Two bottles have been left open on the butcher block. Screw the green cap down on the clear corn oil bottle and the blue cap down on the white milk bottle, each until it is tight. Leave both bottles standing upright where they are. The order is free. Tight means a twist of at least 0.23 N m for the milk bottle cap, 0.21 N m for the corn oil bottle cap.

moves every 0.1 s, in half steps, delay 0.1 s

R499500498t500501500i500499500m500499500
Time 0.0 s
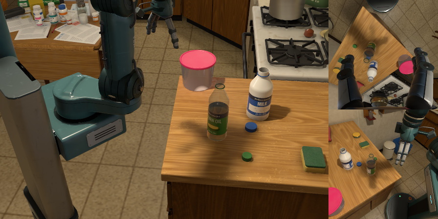C537 R492637522500600500440500580106t500437622i510562623m490562623e466583470

R505508497500498500500t500509500i500491500m500491500
R514520493500496500500t500512500i500488500m500488500
R533542485500492500500t500511499i500489499m500489499
R552566477500484500500t500508499i500490499m500490499
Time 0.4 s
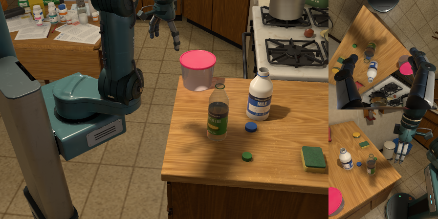C537 R495641521500600500438500578092t500446623i510552624m490552624e466583471

R563582472500478500500t500507500i500489500m500489500
R566586470502474499500t500506500i500489500m500489500
R566586470502472499500t500506500i500495500m500495500
R566586470502470499500t500507500i500495500m500495500
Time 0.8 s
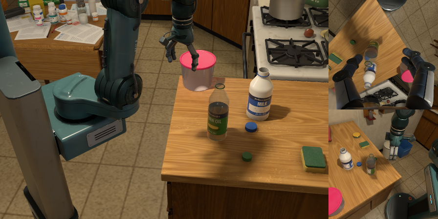C537 R509659515499600500425499566072t500454622i510540623m490540623e471584473

R568588471501466497500i500499500m500499500
R568588471501466497500t500504501i500492500m500492500
R566586472501466497500t500500499i500498500m500498500
R566586472501466497500t500501500
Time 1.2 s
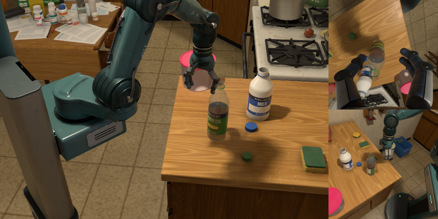C537 R523678508499600500411499546061t500460623i510536623m490536623e483590478

R566586470501466497500t500511499i500493499m500493499
R566586470501468497500t500502500i500501500m500501500
R566586472501470497500i500502500m500502500
R567586474501472497500
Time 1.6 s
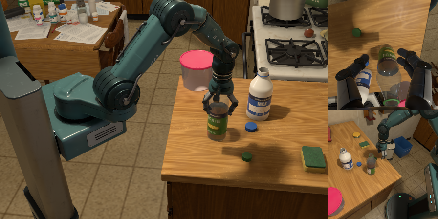C537 R538697502499600500403499523054t500465622i510533623m490533623e499601481

R567586474501476497500
R566586472501480497500
R560580474501486497500e549586494
R553570479e535582491
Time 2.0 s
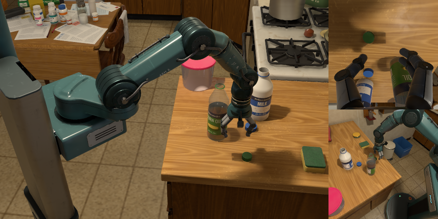C537 R553717496499600500400499506060t500462622i510536623m490536623e513618481

R541552482e528564495
R527534489e519544499
R512518497
hold
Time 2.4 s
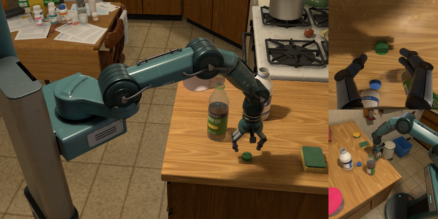C537 R561727492499600500400499505060t500462622i510536623m490536623e519632480

R497498499499500498500
hold
Rt500501500i500499500m500499500
R499508503t500509500i500491500m500491500
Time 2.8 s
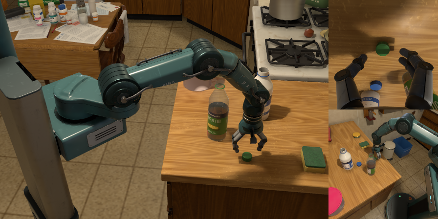C537 R561727492500600500400500505060t500462622i510536623m490536623e519633480

R502520503t500512500i500488500m500488500
R502528503t500512500i500488500m500488500
R499534503t500512500i500488500m500488500
R499532503t500512500i500488500m500488500
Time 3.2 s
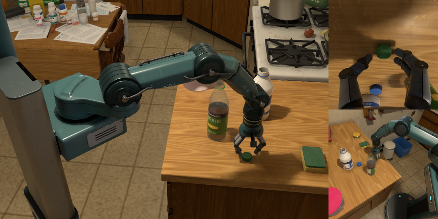C537 R562733493500600500400500505037t500474622i510525623m490525623e520637481

R498524501t500508498i500494499m500494499
R497512499t500518493i500486495m500486495
R497508499t500527486i500478491m500479491
Rt500528485i500478491m500478491
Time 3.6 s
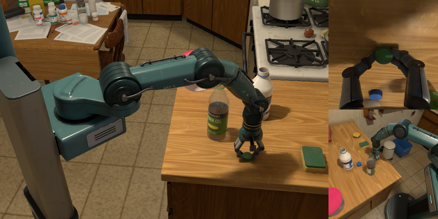C537 R562736493500600500400500505026t500480622i510520623m490519623e521641481

Rt500528486i500477492
Ri500477491
hold
Rm500478492
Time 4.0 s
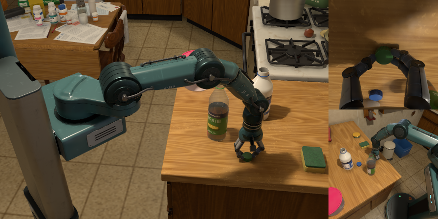C537 R562737493500600500400500505025t500481621i510520623m490519622e521641482

hold
hold
R497494499
R497476499
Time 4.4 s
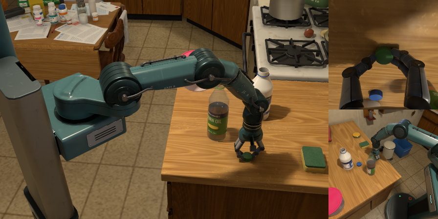C537 R562736493500600500400500505025t500481621i510520623m490519622e521641482

R495442503
R488404508500498500500
R483384514500496500500
R479380519500494500500
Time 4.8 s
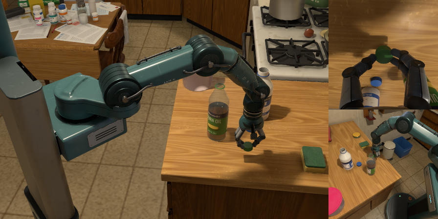C537 R561721495500600500400500504025t500481621i510520623m490519623e519631481

R478382525500494500500
R473384528499494503500
R469388533499494503500
R465392541501494502500
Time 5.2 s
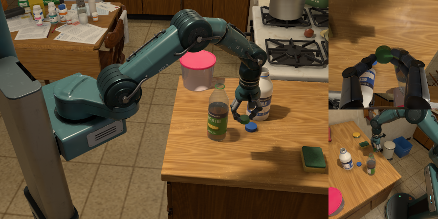C537 R556696500500600500400500499025t500481621i510520623m490519623e511612481

R455400552501494502500
R446410563498496501500e455462519
R444436571498498501500
R447464572
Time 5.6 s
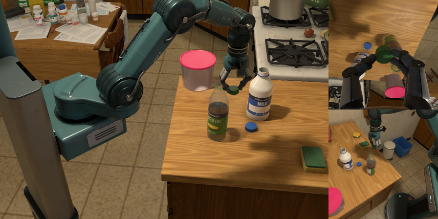C537 R547675512501600500400501496025t500481621i510520623m490519623e500601484

R459488561
R475500541
R487502521
R493500504
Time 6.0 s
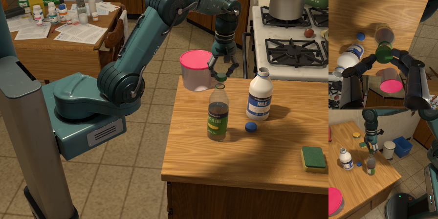C537 R539673524500600500400500496025t500481621i510520623m490519623e496598490

hold
hold
R499500498
hold
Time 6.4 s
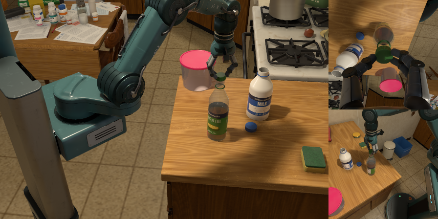C537 R539673524500600500400500496025t500481621i510520623m490519623e496598491

hold
R499502498504500499500
R498506497510500500500
R497508495510500500500
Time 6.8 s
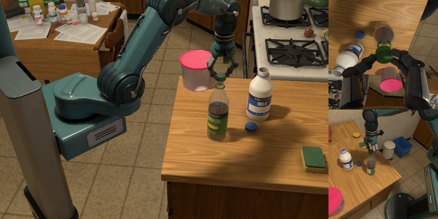C537 R539674524500600502400500496025t500481621i510520623m490519623e496598490

R498508497507500500500
R499508498507500500500
R497510499507500500500
R497510499
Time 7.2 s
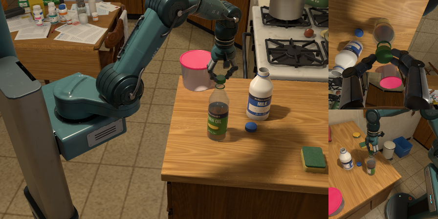C537 R539676524500600508400500496025t500481621i510520623m490519623e496598488

R496508498
R497508499
R497508499
R497508499
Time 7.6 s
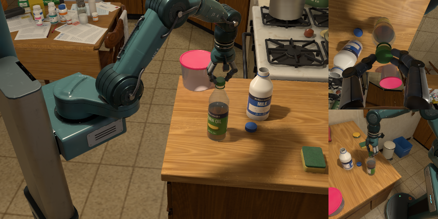C537 R539678524500600509400500496025t500481621i510520623m490519623e496599487

R499508498
hold
hold
hold
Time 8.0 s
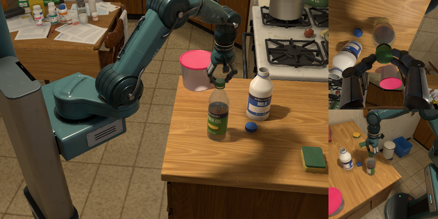C537 R539679524500600509400500496025t500481621i510520623m490519623e497599488

R497506499493508500500
R498512501483518500500
R498516501484546501500
R497516499491582501500
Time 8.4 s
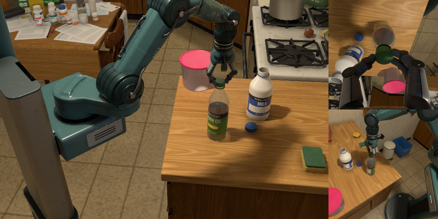C537 R539680524500600502400500507025t500481621i510520622m490519622e497600490

R498518497496604501500
R499518498498610501500
R499520498500610500500
R499520498500612500500
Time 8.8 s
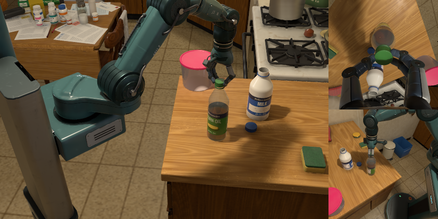C537 R539680524500600501432500574024t500480621i510519622m490518622e497599492

R496520498498612501500
R497522499497610502500
R497522499499610503500
R497522499499612503500
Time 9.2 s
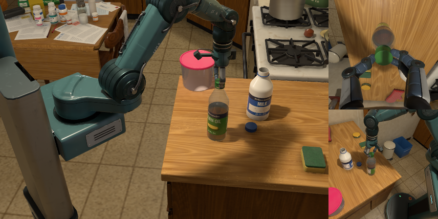C537 R539680524501600501498499600024t500480621i510519622m490518622e497598493

R496522501499612503500
R498522501498610501500
R498522501498610504500
R498522504498612504500
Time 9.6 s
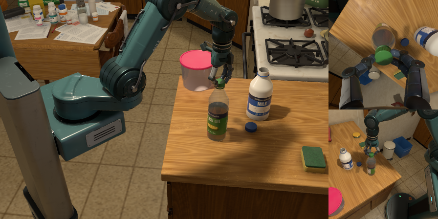C537 R538681523501600501579498561024t500480621i510519622m490518622e497597494

R498522504499612503500
R499522503499610503500
R499522503499610503500
R501522504499612503500
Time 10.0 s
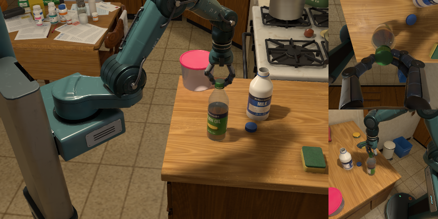C537 R538681524501600501598499482024t500481621i510519622m490518622e496596496

R501522504499612503500
R502522503499610503500
R502522503499610503500
R502522503499612503500
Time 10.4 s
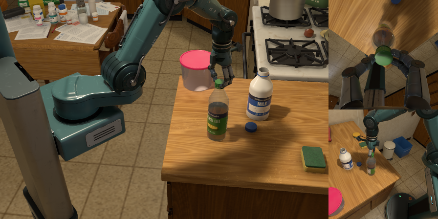C537 R538681524501600500553500415024t500481621i510519622m490518622e496595499

R502522503499598503500
R503524501501574502500
R502524499501548502500
R502522499
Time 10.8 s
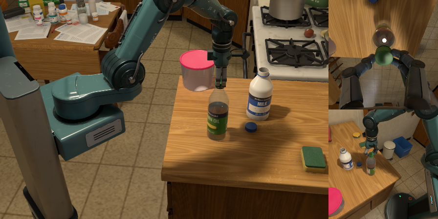C537 R538681524501600500492500400024t500481621i510520622m490518622e496594501

hold
hold
R504504499t500520492i500484495m500485495
R502504499t500506498i500495499m500495499
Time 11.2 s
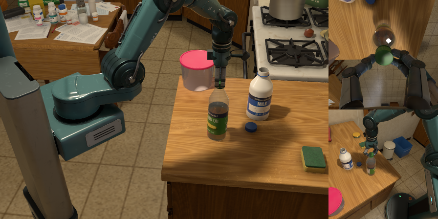C537 R538681524501600500488500401024t500481621i510520622m490518622e496594501

R502504499t500499500i500501500m500501500
R498496497t500498500i500502500m500502500
R498488497500502500500t500497500i500503500m500503500
R501478497500500500500t500496500i500504500m500504500
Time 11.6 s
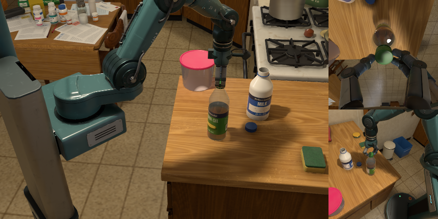C537 R539680525500600500487500401030t500478621i510523622m490521622e495594501

R504458495500486500500t500486501i500513501m500515501
R509444489500468500500t500479501i500520501m500522501
R529448475500444500500
R549464465500424500500t500489500
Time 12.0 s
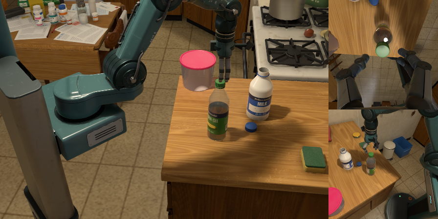C537 R541671523500600500504500400060t500462622i510537624m490537624e493592499

R557488464500416500500
R557508466500414500500
R550522471500412500500t500499500i500501500
R542528476500412500500
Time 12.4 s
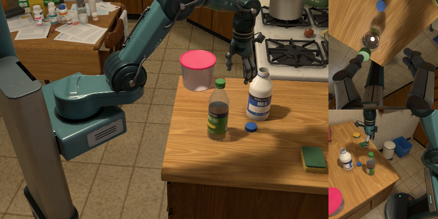C537 R553669516499600500563500422074t500456622i510543623m490544623e500597495

R538532481501414497500
R536536485501414497500
R532540490500414500500
R528542495500414500500
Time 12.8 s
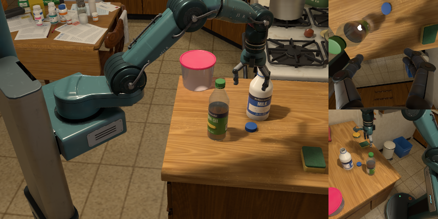C537 R562677512500600500597500477075t500455622i510544623m490544623e508604493

R525542498502414499500
R523542502502412499500
R519544504501412497500
R516546506501414497500
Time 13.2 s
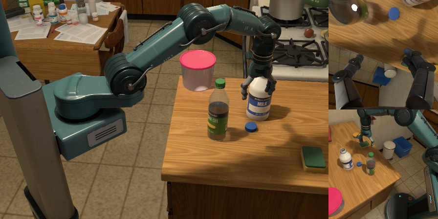C537 R568687512499600500591501542075t500455622i510544623m490544623e515613494

R514546507500414500500
R512546511500414500500
R510546515502414499500
R508546519501414497500e511556509
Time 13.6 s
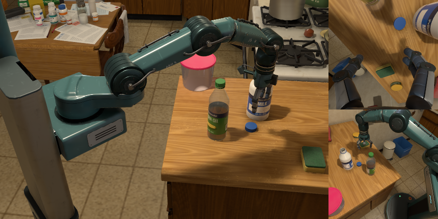C537 R572697514499600500546500589075t500455622i510544623m490544623e519623495

R503548519498414494500
R502550521500414490500
R501550523503416483500
R498550526508418476500
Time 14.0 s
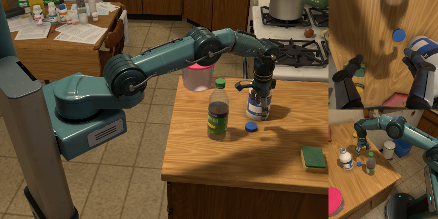C537 R573708519505600501483500598075t500455622i510544623m490544623e520633497

R496552527514420471500
R495554528520422472500
R494552531520430477500
R494550531521442481500
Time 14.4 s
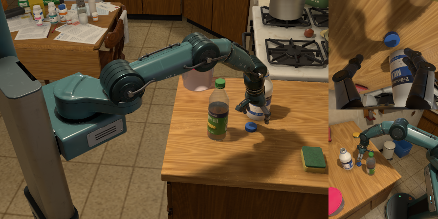C537 R573720526519596519430499571075t500455622i510544623m490544623e518635494

R493538526515458487500
R494524516510474493500
R496512508505486497500
hold
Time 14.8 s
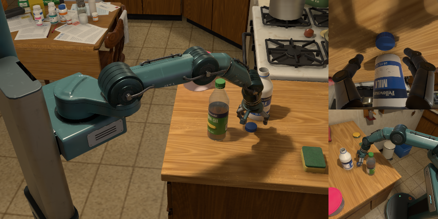C537 R572728531519592533413500549075t500455622i510544623m490544623e517644491

hold
hold
hold
R497498499
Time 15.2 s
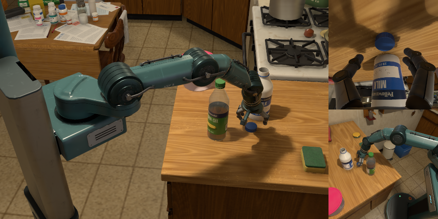C537 R572728531519592534412500548075t500455622i510544623m490544623e517645490

R496496501
hold
hold
hold
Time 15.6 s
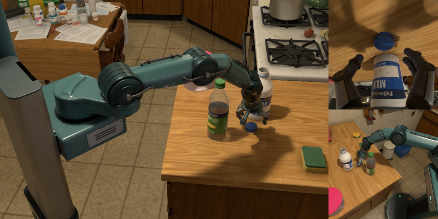C537 R572728531519592534412500548075t500455622i510544623m490544623e517645491

R497512499t500509500i500492500m500492500
R496528501t500513500i500488500m500488500
R497536502t500511500i500489500m500488500
R498534501i500488500m500488500
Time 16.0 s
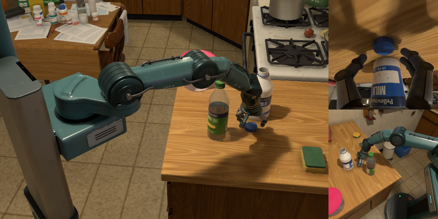C537 R572732531519592534412500548058t500464622i510536623m490536623e517648491

R497524499t500503500i500488500m500488500
R497512499t500504500i500488500m500488500
R497504499t500511500i500495500m500495500
Rt500511500i500494500m500495500
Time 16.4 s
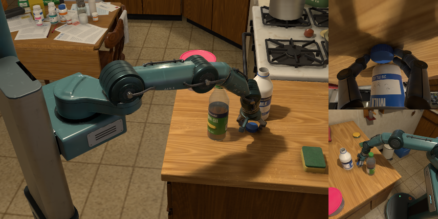C537 R572736532519592534412500548041t500469622i510525623m490523623e518652492

Rt500505499i500495499m500495499
Rt500514495i500485496m500483495
Rt500525490i500477492m500475491
Rt500528488i500476491m500475490
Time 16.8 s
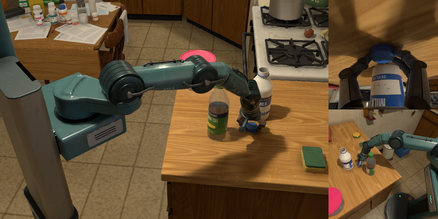C537 R572737532519592534412500548037t500472622i510523623m490522623e518653492

Rt500530488i500475492m500474490
Ri500476492
hold
hold
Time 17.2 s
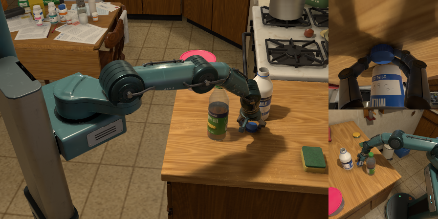C537 R572737532519592534412500548035t500473622i510523623m490522623e518653492

R499486498
R498464497
R495426496t500524492i500480494m500478493
R494398494t500521494i500482495m500481494
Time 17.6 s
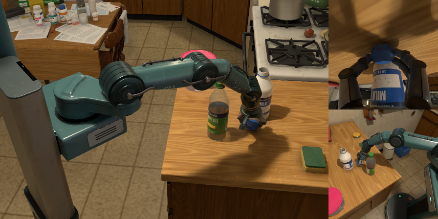C537 R572731531519592534412500548035t500473622i510523623m490522623e517649491

R496386498501502502500t500522493i500481494m500480493e483426482
R501384504501506502500t500525491i500479493m500477492
R503386512500508500500t500528489i500477492m500475490
R506390523500508500500t500529488i500476491m500474490
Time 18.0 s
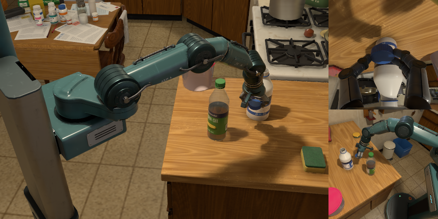C537 R572710531520592534413500550036t500473622i510523623m490522623e514633488

R514396539500508500500m500475490
R520406551500508500500
R524428561500508500500t500526491i500478493m500477492
R525454565500506500500t500520494i500483495m500481494
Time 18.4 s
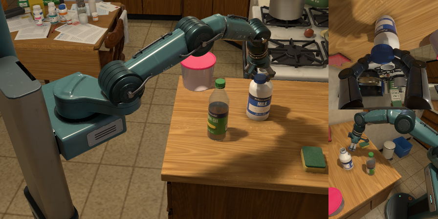C537 R576685541522592533417500556035t500473622i510523623m490522623e513623493

R517478551500504500500t500523493i500481494m500479493
R510494532t500525491i500478493m500477491
R503498512t500520494i500483495m500481494
hold
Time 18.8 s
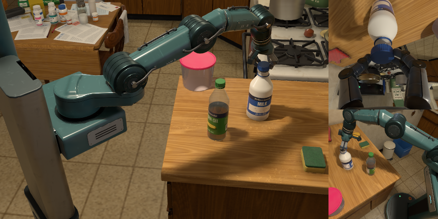C537 R580681551522592532419500558035t500473622i510523623m490522623e516627504

hold
hold
hold
hold
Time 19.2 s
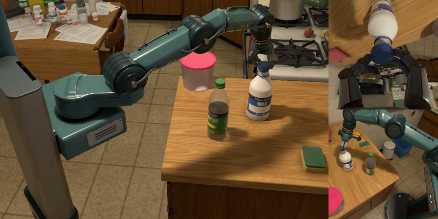C537 R580681551522592532419500558036t500472622i510523623m490522623e516627505

R498500501500502500500
R499500503498506501500
R499502506498510501500
R500504507498512501500
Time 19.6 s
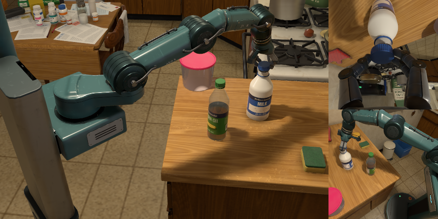C537 R581681551523592531420500561036t500472622i510523623m490522623e517628506

R499506506498512501500
R498508504498514501500
R497508502498510501500
R497508499498506501500
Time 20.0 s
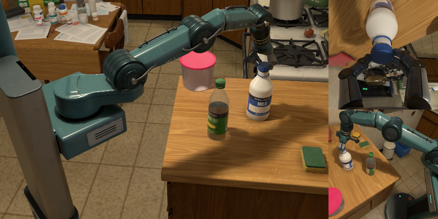C537 R581683553525593527427500568036t500472622i510523623m490522623e516629509

R499508498
R498510497
R496510498
R496508498
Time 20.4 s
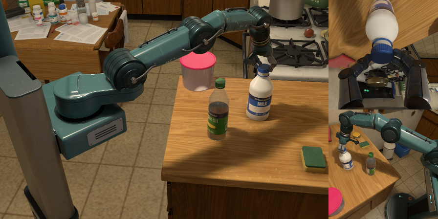C537 R581686553525593526428500569036t500472622i510523623m490522623e516630510

R496508498
R496508498
R496506498
Rt500524492i500481494m500479492
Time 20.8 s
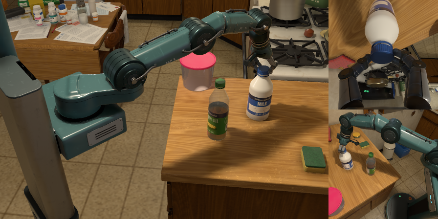C537 R581687553525593526428500569036t500472622i510522623m490522623e516631510

Rt500527490i500479493m500477491
Rt500530488i500477492m500475490
hold
R498504497499504498500
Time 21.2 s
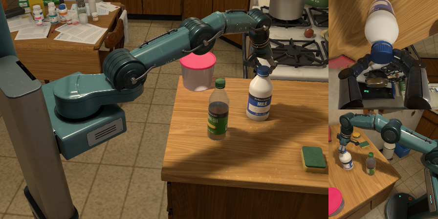C537 R581687553525593526428499569035t500472622i510522623m490521623e517631510

R498506497499514498500
R496508498500522500500
R497508499500528500500
R497510499498534501500
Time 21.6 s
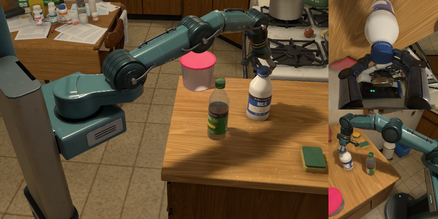C537 R581687553528593524437500577035t500472622i510522623m490521623e516630510

R496510501498536501500
R496508501500534500500
R497510499500534500500
R497510499499534498500
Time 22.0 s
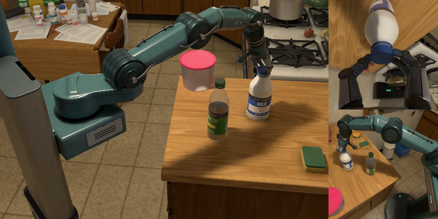C537 R581688553533593516458499591035t500472622i510522622m490521623e514628513

R496510501501534497500
R496510501499534496500
R496510501499534496500
R497510499499536496500
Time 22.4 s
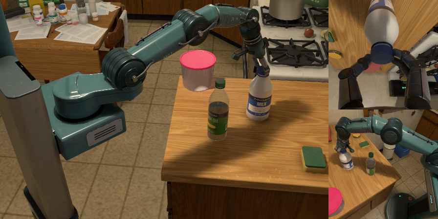C537 R581688553539592507482500598035t500472622i510522622m490521623e512627516

R497510499499536496500
R497510502499532498500
R498510501499526498500
R497510499499518498500
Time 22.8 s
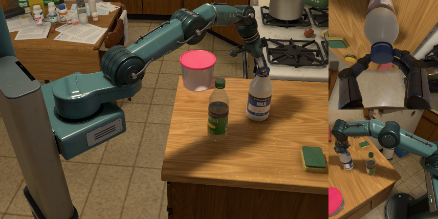C537 R581688553542591498507499600035t500472622i510522622m490521623e511629521

hold
hold
hold
R499500498t500516496i500488497m500487496
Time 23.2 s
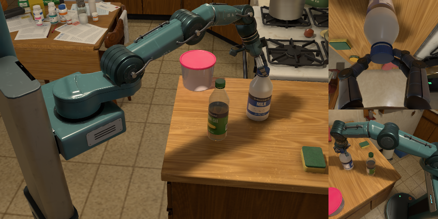C537 R581688553543590495512499599035t500472622i510522622m490521623e511630522

R497502499t500500499i500499500m500499500
R497502499t500499500i500501500m500501500
R496500498t500498500i500503500m500503500
Rt500498500i500504500m500504500
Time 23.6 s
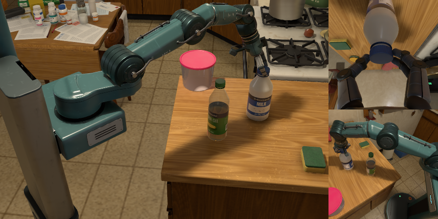C537 R581688554542590495512500599039t500469622i510523622m490522623e511630522

R498498497500498500500t500494500i500510500m500512500
R498498497500484500500t500493500m500510500
R497498495500466500500t500496500
R496498491501440497500t500501501i500504501
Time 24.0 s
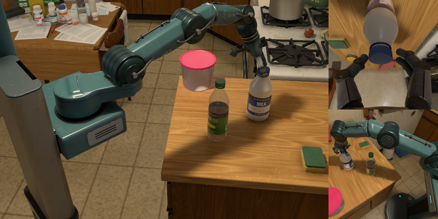C537 R581688554542591498504500600054t500463622i510531622m490532623e511629521

R497498488503416493500t500503500
R498500487504406492500
R502500489506404491500t500501500
R503500493507404493500
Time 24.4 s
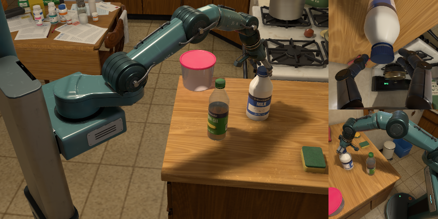C537 R581688553539588526445500583054t500465622i510534623m490533623e512621509

R502500496507406496500
R502498496506428498500
R500498500504456499500
R497498499502478499500
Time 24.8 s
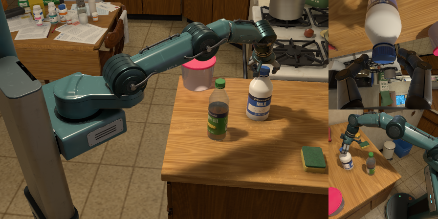C537 R582688552520586547408500538054t500465622i510534623m490533623e518631501

hold
hold
hold
Rt500504500i500496500m500496500
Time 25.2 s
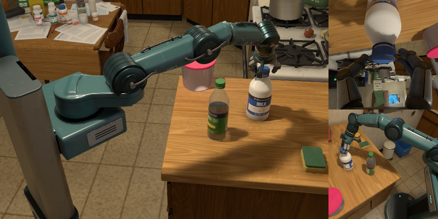C537 R582688552517586548405500533054t500465622i510534623m490533623e519633501

R497500499t500512500i500488500m500488500
R494500499t500512500i500488500m500488500
Rt500503500i500498500m500499500
Rt500509497i500494498m500494498
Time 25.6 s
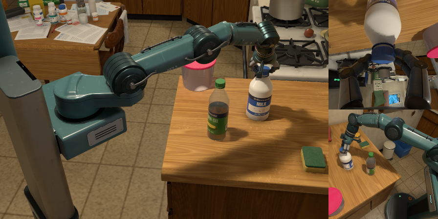C537 R581688552517586548406500533039t500473623i510526624m490525623e519633501

R496504498t500521493i500485496m500485496
R496510498t500531487i500476492m500476492
R496512498m500478493
R496512498t500530487i500476492m500477492
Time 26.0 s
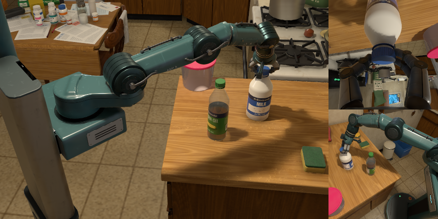C537 R581689552517586549406501533035t500475622i510525623m490524623e519633501

hold
hold
R496512498
R496514498
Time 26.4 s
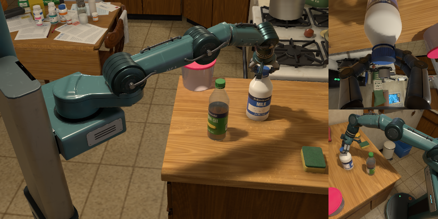C537 R581689552518586549406501533035t500475621i510525623m490524622e519634501

hold
R496512498
hold
R496512498499502503500
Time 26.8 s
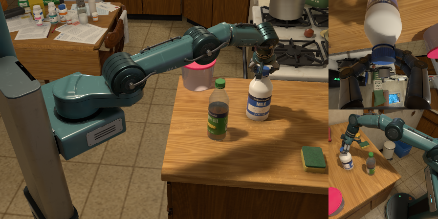C537 R581689552518585549406501533035t500475621i510525622m490524622e519634501

R496512498499510503500
R496512498498518501500
R494512499498528501500
R494514499498534501500
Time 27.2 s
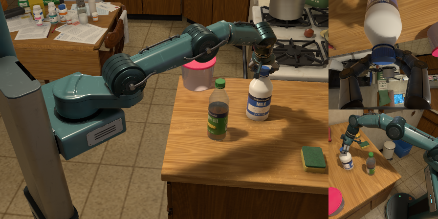C537 R581689552522586547409500542035t500475621i510525622m490524622e518632501

R494514499501536502500
R493512500501536502500
R494514502498536501500
R494514502498536501500
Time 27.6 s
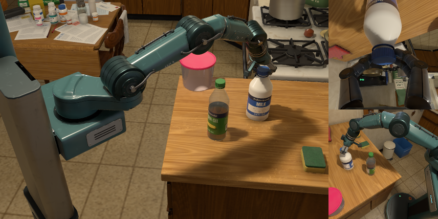C537 R581689552534585540424500565035t500475621i510525622m490524622e515626501

R494514502499536503500
R494514502499536503500
R495514503498536501500
R495514503498536501500
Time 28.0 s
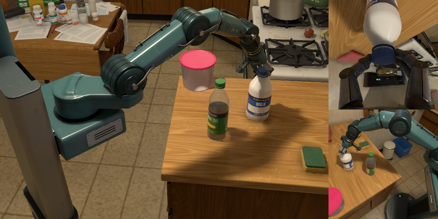C537 R581689552543585530444500583035t500475621i510525622m490524622e512621505

R495514503499538503500
R495514503499538503500
R495514503498536501500
R496514505498536501500
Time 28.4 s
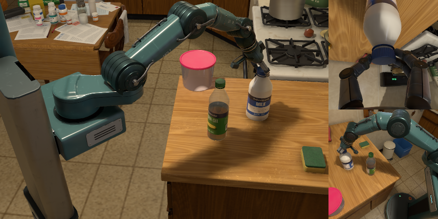C537 R581689552549585517468499595035t500475621i510525622m490524622e510619511

R498514504499538503500
R498514504499538503500
R498514504498536501500
R498514504498536501500
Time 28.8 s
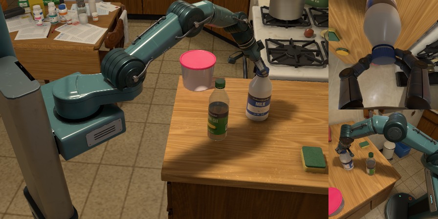C537 R581689553552586503495500600035t500475621i510525622m490524622e509621517

R498514504500538500500
R498514504500536500500
R499514503498532501500
R499514503498524501500
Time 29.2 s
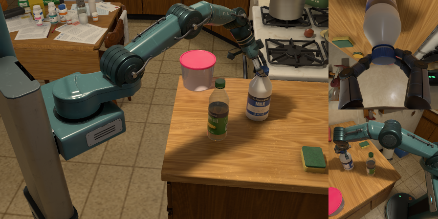C537 R581689553551585491518500598035t500475621i510525622m490524622e509626523

R499514503501514502500
hold
hold
R500504500t500523492i500482496m500482495
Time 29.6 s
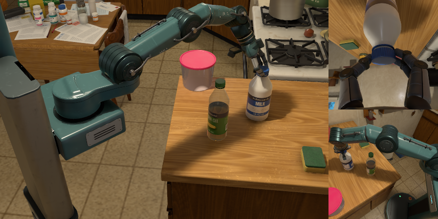C537 R581689553549586485529500596035t500475621i510525622m490524622e509630527

R498506501t500508498i500494499m500494499
R499506503t500499500i500501500m500501500
R498504501t500498500i500502500m500502500
Rt500498500i500503500m500503500
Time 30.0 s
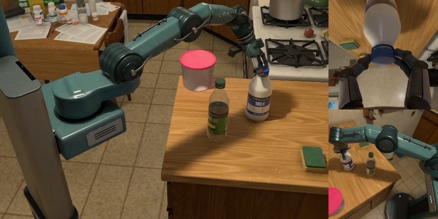C537 R581689553549586485529500596039t500473622i510526623m490525623e508630527

R499500498500498500500t500497500i500504500m500504500
R498496497500486500500t500494500i500506500m500507500
R497496495502470499500t500493500i500506500m500507500
R494496492502446499500
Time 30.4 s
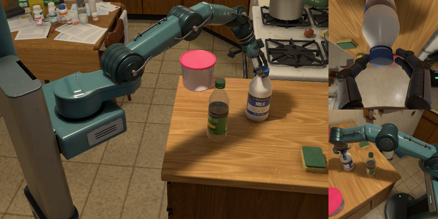C537 R581689554550586488522500598049t500467622i510530623m490530623e508628526

R495496489500424500500
R495494489500416500500t500500501
R498494489502416499500t500501501e515488432
R499494491502416499500e522520429
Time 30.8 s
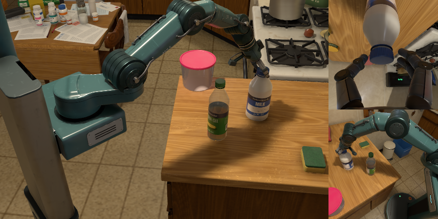C537 R580689553549586516467501594055t500464622i510533623m490533623e509618514

R502496492501416502500t500501500e526546434
R501498494501414502500
R502498499503412501500
R500498500504430499500
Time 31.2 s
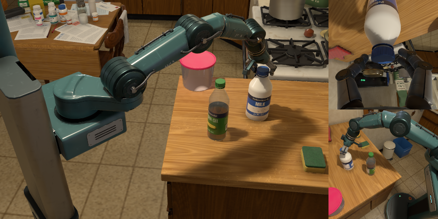C537 R580688552530586542418501557054t500465622i510534623m490533623e514624501

R498498501503456501500
R497498499500478500500
R496498498500492500500
hold
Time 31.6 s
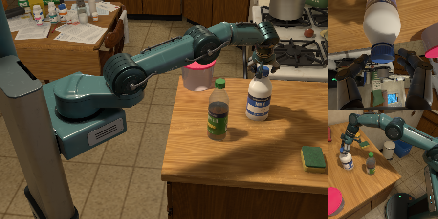C537 R581688552516586549405500530054t500465622i510534623m490533623e519633500

hold
hold
R497500499
Rt500507500i500493501m500493501
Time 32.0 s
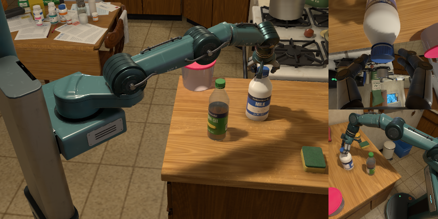C537 R581688552516585550405500530054t500465622i510534623m490533623e519633500

Rt500512500i500488501m500488501
Rt500512500i500488500m500488500
Rt500502499i500499499m500499499
R496500498t500511497i500494498m500494498
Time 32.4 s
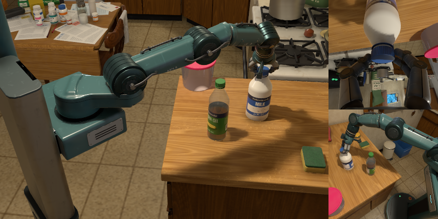C537 R581688552516585550405500530039t500472623i510525624m490525624e519633500

R496504498t500523491i500485495m500486495
R496510498t500529488i500479493m500479493
R496512498t500527489
R494514499t500529488i500476493m500477493
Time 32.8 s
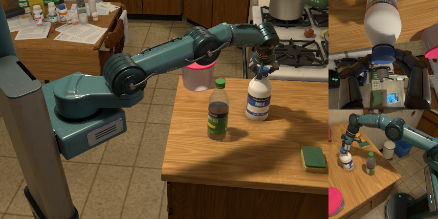C537 R581689552516585550405500531036t500475621i510525622m490524622e519634500

hold
hold
R497514499
R497514499500502500500
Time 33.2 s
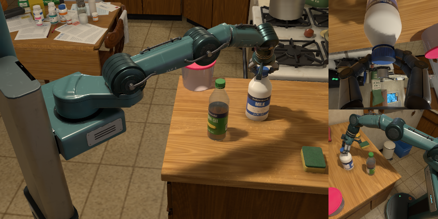C537 R581689552516585550405500531035t500475621i510525622m490524623e519634500

R496514501498512501500
R494514499499522503500
R493514500499530503500
R493514500498536501500
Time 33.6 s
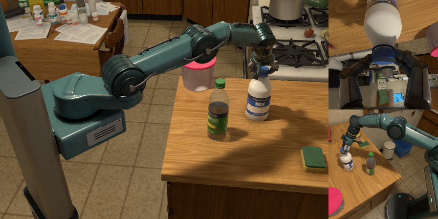C537 R581689552522585548409500542035t500475621i510525622m490524623e518632499

R494514502498538501500
R492514503499538503500
R493514504499536503500
R495514503498536501500
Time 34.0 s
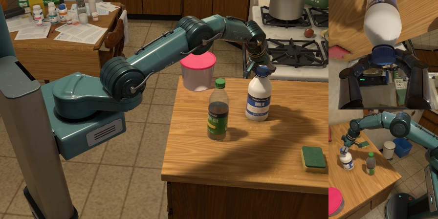C537 R581689552534585540424500565035t500475621i510525622m490524623e514626500

R493514504498538501500
R493514504498538501500
R493514504498538501500
R496514505501538502500
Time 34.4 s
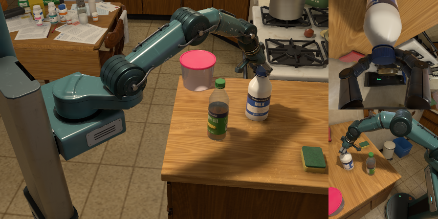C537 R580689552544585529445500583035t500475621i510525622m490524623e512621505

R496516505501538502500
R496514505498538501500
R496514505498538501500
R496516505498538501500
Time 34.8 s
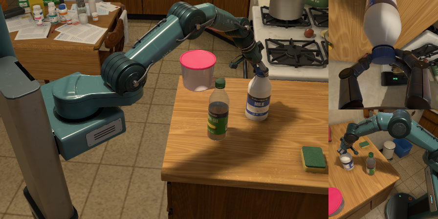C537 R580689552550585516470500595035t500475621i510525622m490524623e510619511

R496516505499538503500
R499516506499538503500
R499514506498538501500
R499514506500538500500
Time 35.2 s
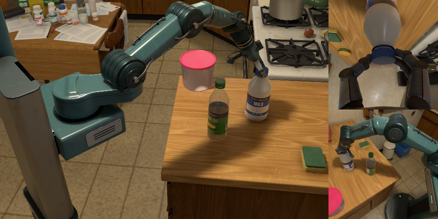C537 R580689553552585502498500600035t500475621i510525622m490524623e509621517

R501514504500538500500
R501516504498536501500
R501514504500532500500
R499514503500524500500
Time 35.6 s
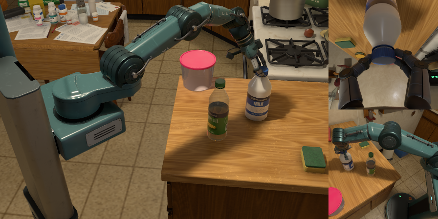C537 R580689553551585487524500597035t500475621i510525622m490524623e508627524

hold
hold
hold
hold
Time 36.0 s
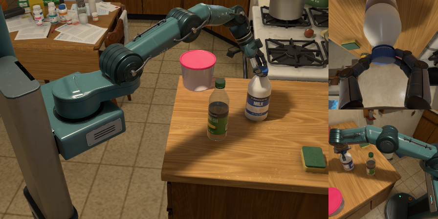C537 R580689553550585483532500595035t500475621i510525622m490524623e508630527

R501504502t500518494i500486497m500486496
R499506503t500503500i500497500m500498500
Rt500499500i500501500m500501500
R497506499t500498500i500503500m500503500
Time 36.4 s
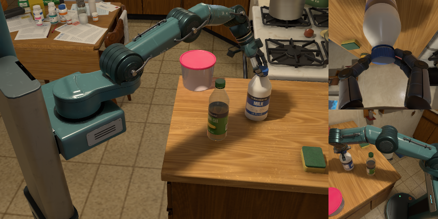C537 R580689554550585483532500595037t500473621i510525622m490524623e508630527

R499504498t500498500i500504500m500504500
R499500498500498500500t500495500i500506500m500508500
R498496497501484502500t500494500i500506500
R497496495501466502500t500494501i500505501
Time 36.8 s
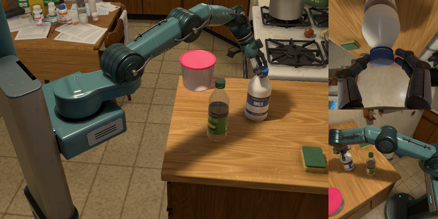C537 R580690554550585484529501596048t500468622i510530622m490530623e508630527

R496494491501440504500t500496501m500503500
R495492489501418509500t500499500
R497490488501408512500t500501500
R500492490497408514500e524508443
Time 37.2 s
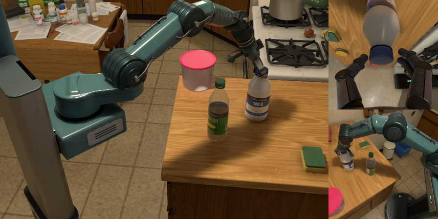C537 R579689553547588509480501598056t500464622i510534623m490533623e509620517

R501496494495406511500t500501500e532536454
R502498496494406509500t500501500
R501498497497426507500
R498498501499454503500
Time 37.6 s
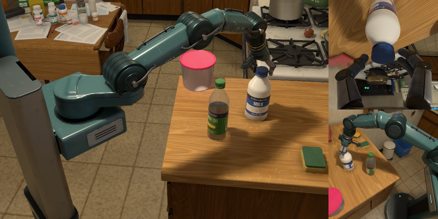C537 R580688552526592530423501564055t500465622i510534623m490534623e515625507

R497498499500476500500
hold
hold
hold
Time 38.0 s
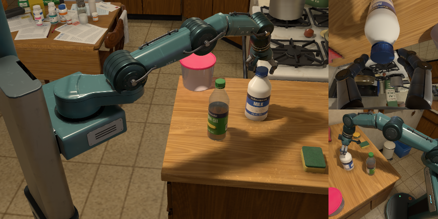C537 R580688553520592534414500551054t500465622i510534623m490534623e517630507

hold
hold
R496498498t500508500i500492500m500492500
R496496498t500512500i500488500m500488500
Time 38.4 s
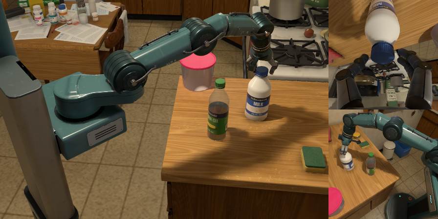C537 R580688553520592534414500551054t500465622i510533623m490533623e517630507

Rt500512500i500488500m500488500
R496496498t500502500i500499500m500499500
R496500498500502500500t500512496i500493498m500494498
R496506498t500524491i500484495m500485495
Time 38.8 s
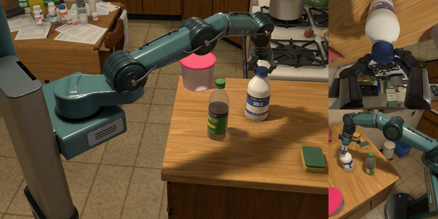C537 R580688553520592534414500552040t500472623i510526624m490525623e517629506

R494510499500506500500t500529487i500479492m500480493
R494514499500512500500t500527488i500479493
R496516501500516500500t500529488i500476493m500477493
R497520499500520500500t500529488i500476493
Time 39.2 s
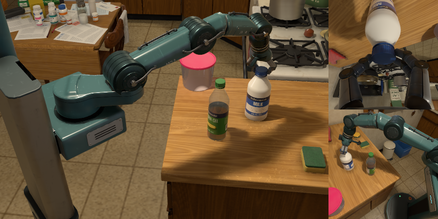C537 R580688552523591533418500557035t500475621i510525622m490524622e517629506

R497524502499524503500
R497524502499528503500
R497526502498532501500
R495528503497534502500
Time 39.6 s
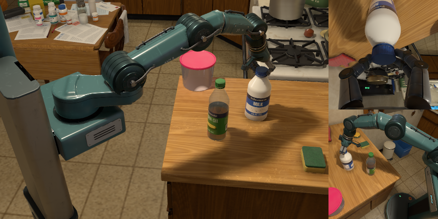C537 R580689552530591529430500572035t500475621i510525622m490524622e515627508

R495528503498534504500
R495530503498534504500
R496530505498534504500
R496530505498534504500
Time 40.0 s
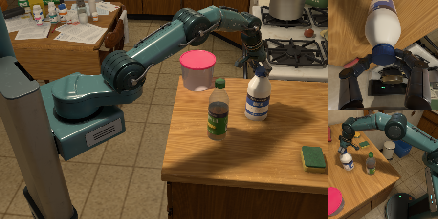C537 R580689552536591520451500587035t500475621i510525621m490523622e513624511

R498530504499536503500
R496530505499536503500
R498530504498534504500
R499530506498534504500
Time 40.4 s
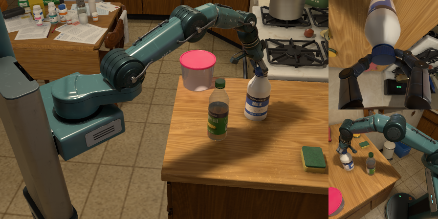C537 R580689553540591511474499597035t500475621i510524621m490523622e512624515

R501530504498534504500
R502532503499530503500
R504532502499522503500
hold
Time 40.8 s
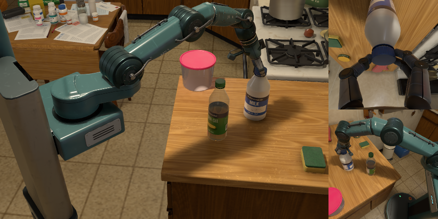C537 R579689553541591503495499600035t500475621i510524621m490523622e511626519

hold
hold
R503530498498504504500
R503530498498506504500
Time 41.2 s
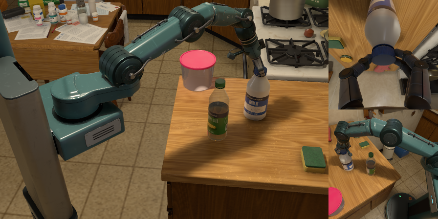C537 R579689553541591502497499600035t500475621i510524621m490523622e511627520

R503532498499510503500
R503530498499514503500
R503530498498518504500
R503532498498520504500
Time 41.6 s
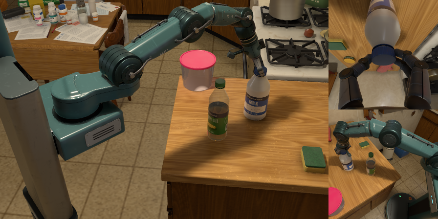C537 R579689554541591499504499600035t500475621i510524621m490523622e511627521

R503532498499516503500
hold
hold
R504510499498502501500
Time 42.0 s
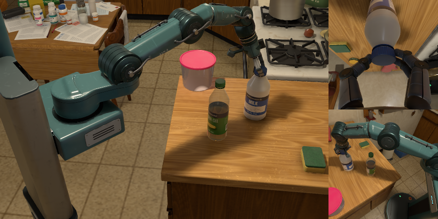C537 R579689554541591497511499599035t500475621i510524621m490523622e511630523

R501516497497504502500
R499516498
R496512498499502503500
R498510497499496503500
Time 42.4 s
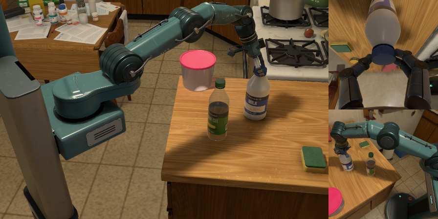C537 R579689554540591495512500599035t500475621i510525622m490523623e510629523

R498510497498488501500
R498510497500478500500
R497510495500468500500
R498510494498466501500
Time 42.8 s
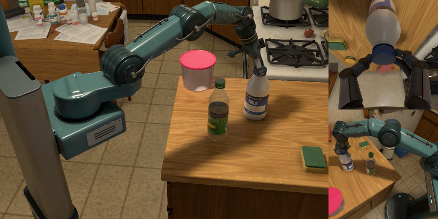C537 R579689554540591500500499600035t500475621i510525622m490524623e510626521

R500510493498468501500
R499510496500480500500
R499510496
hold
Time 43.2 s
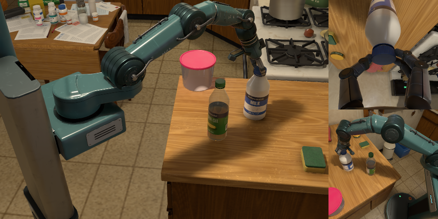C537 R579689554540591507483500598035t500475621i510525622m490524623e511623518

R499510496498498501500
hold
hold
R498508497t500522492i500482496m500483495
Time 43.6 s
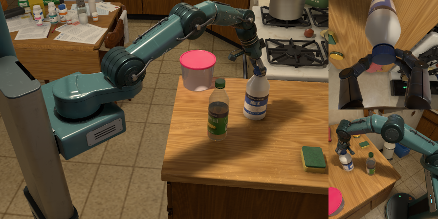C537 R579689554540591508482500598035t500475621i510525622m490524623e511623517

Rt500508498i500494499m500494499
R499506498t500499500i500501500m500501500
Rt500498500i500502500m500502500
R496504498t500497500i500503500m500503500
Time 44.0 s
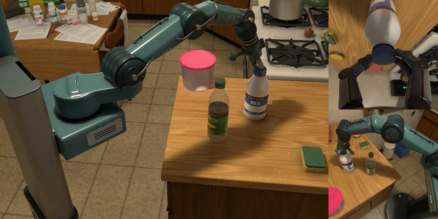C537 R579689554540592507482500598038t500473621i510526622m490525623e511623517

R496500498t500497500i500504500m500504500
R492488496t500487501i500512501m500513500
R486474493t500482501i500516501m500517500
R473454489t500486501i500513501
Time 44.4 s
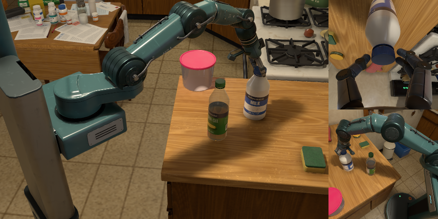C537 R578689554539592507482500598048t500469622i510531622m490530623e510622517

R463436484t500493500
R450424476
R443420469
R442428464
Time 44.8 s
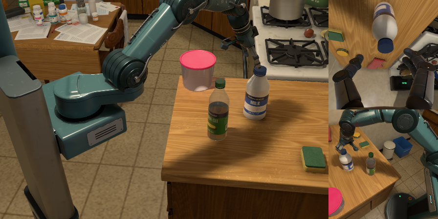C537 R569674550540591507482500598074t500455622i510544623m490543623e504608512

R446442466
R462462475
R477478484
R489492491
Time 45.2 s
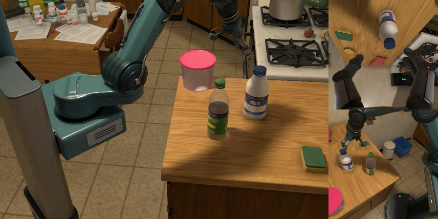C537 R559663544540591507482500598075t500455622i510544623m490544623e495596504

R495498496
hold
hold
hold
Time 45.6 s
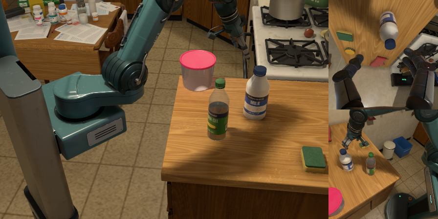C537 R559662544539592507482500598075t500455622i510544623m490544623e494595503

hold
hold
hold
hold
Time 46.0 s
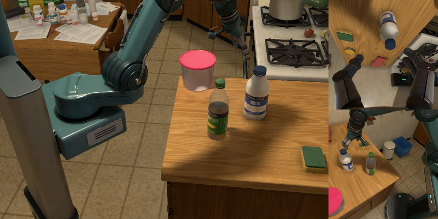C537 R559662544539592507482500598075t500455622i510544623m490544623e494595503

hold
hold
hold
hold
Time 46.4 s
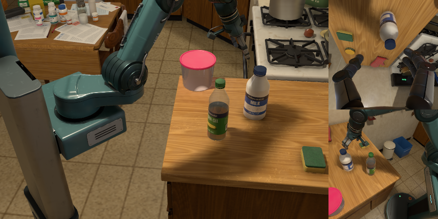C537 R559662544539592507482500598075t500455622i510544623m490544623e494595503

hold
hold
hold
hold
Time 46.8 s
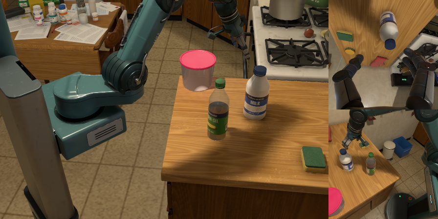C537 R559662544539592507482500598075t500455622i510544623m490544623e494595503

done
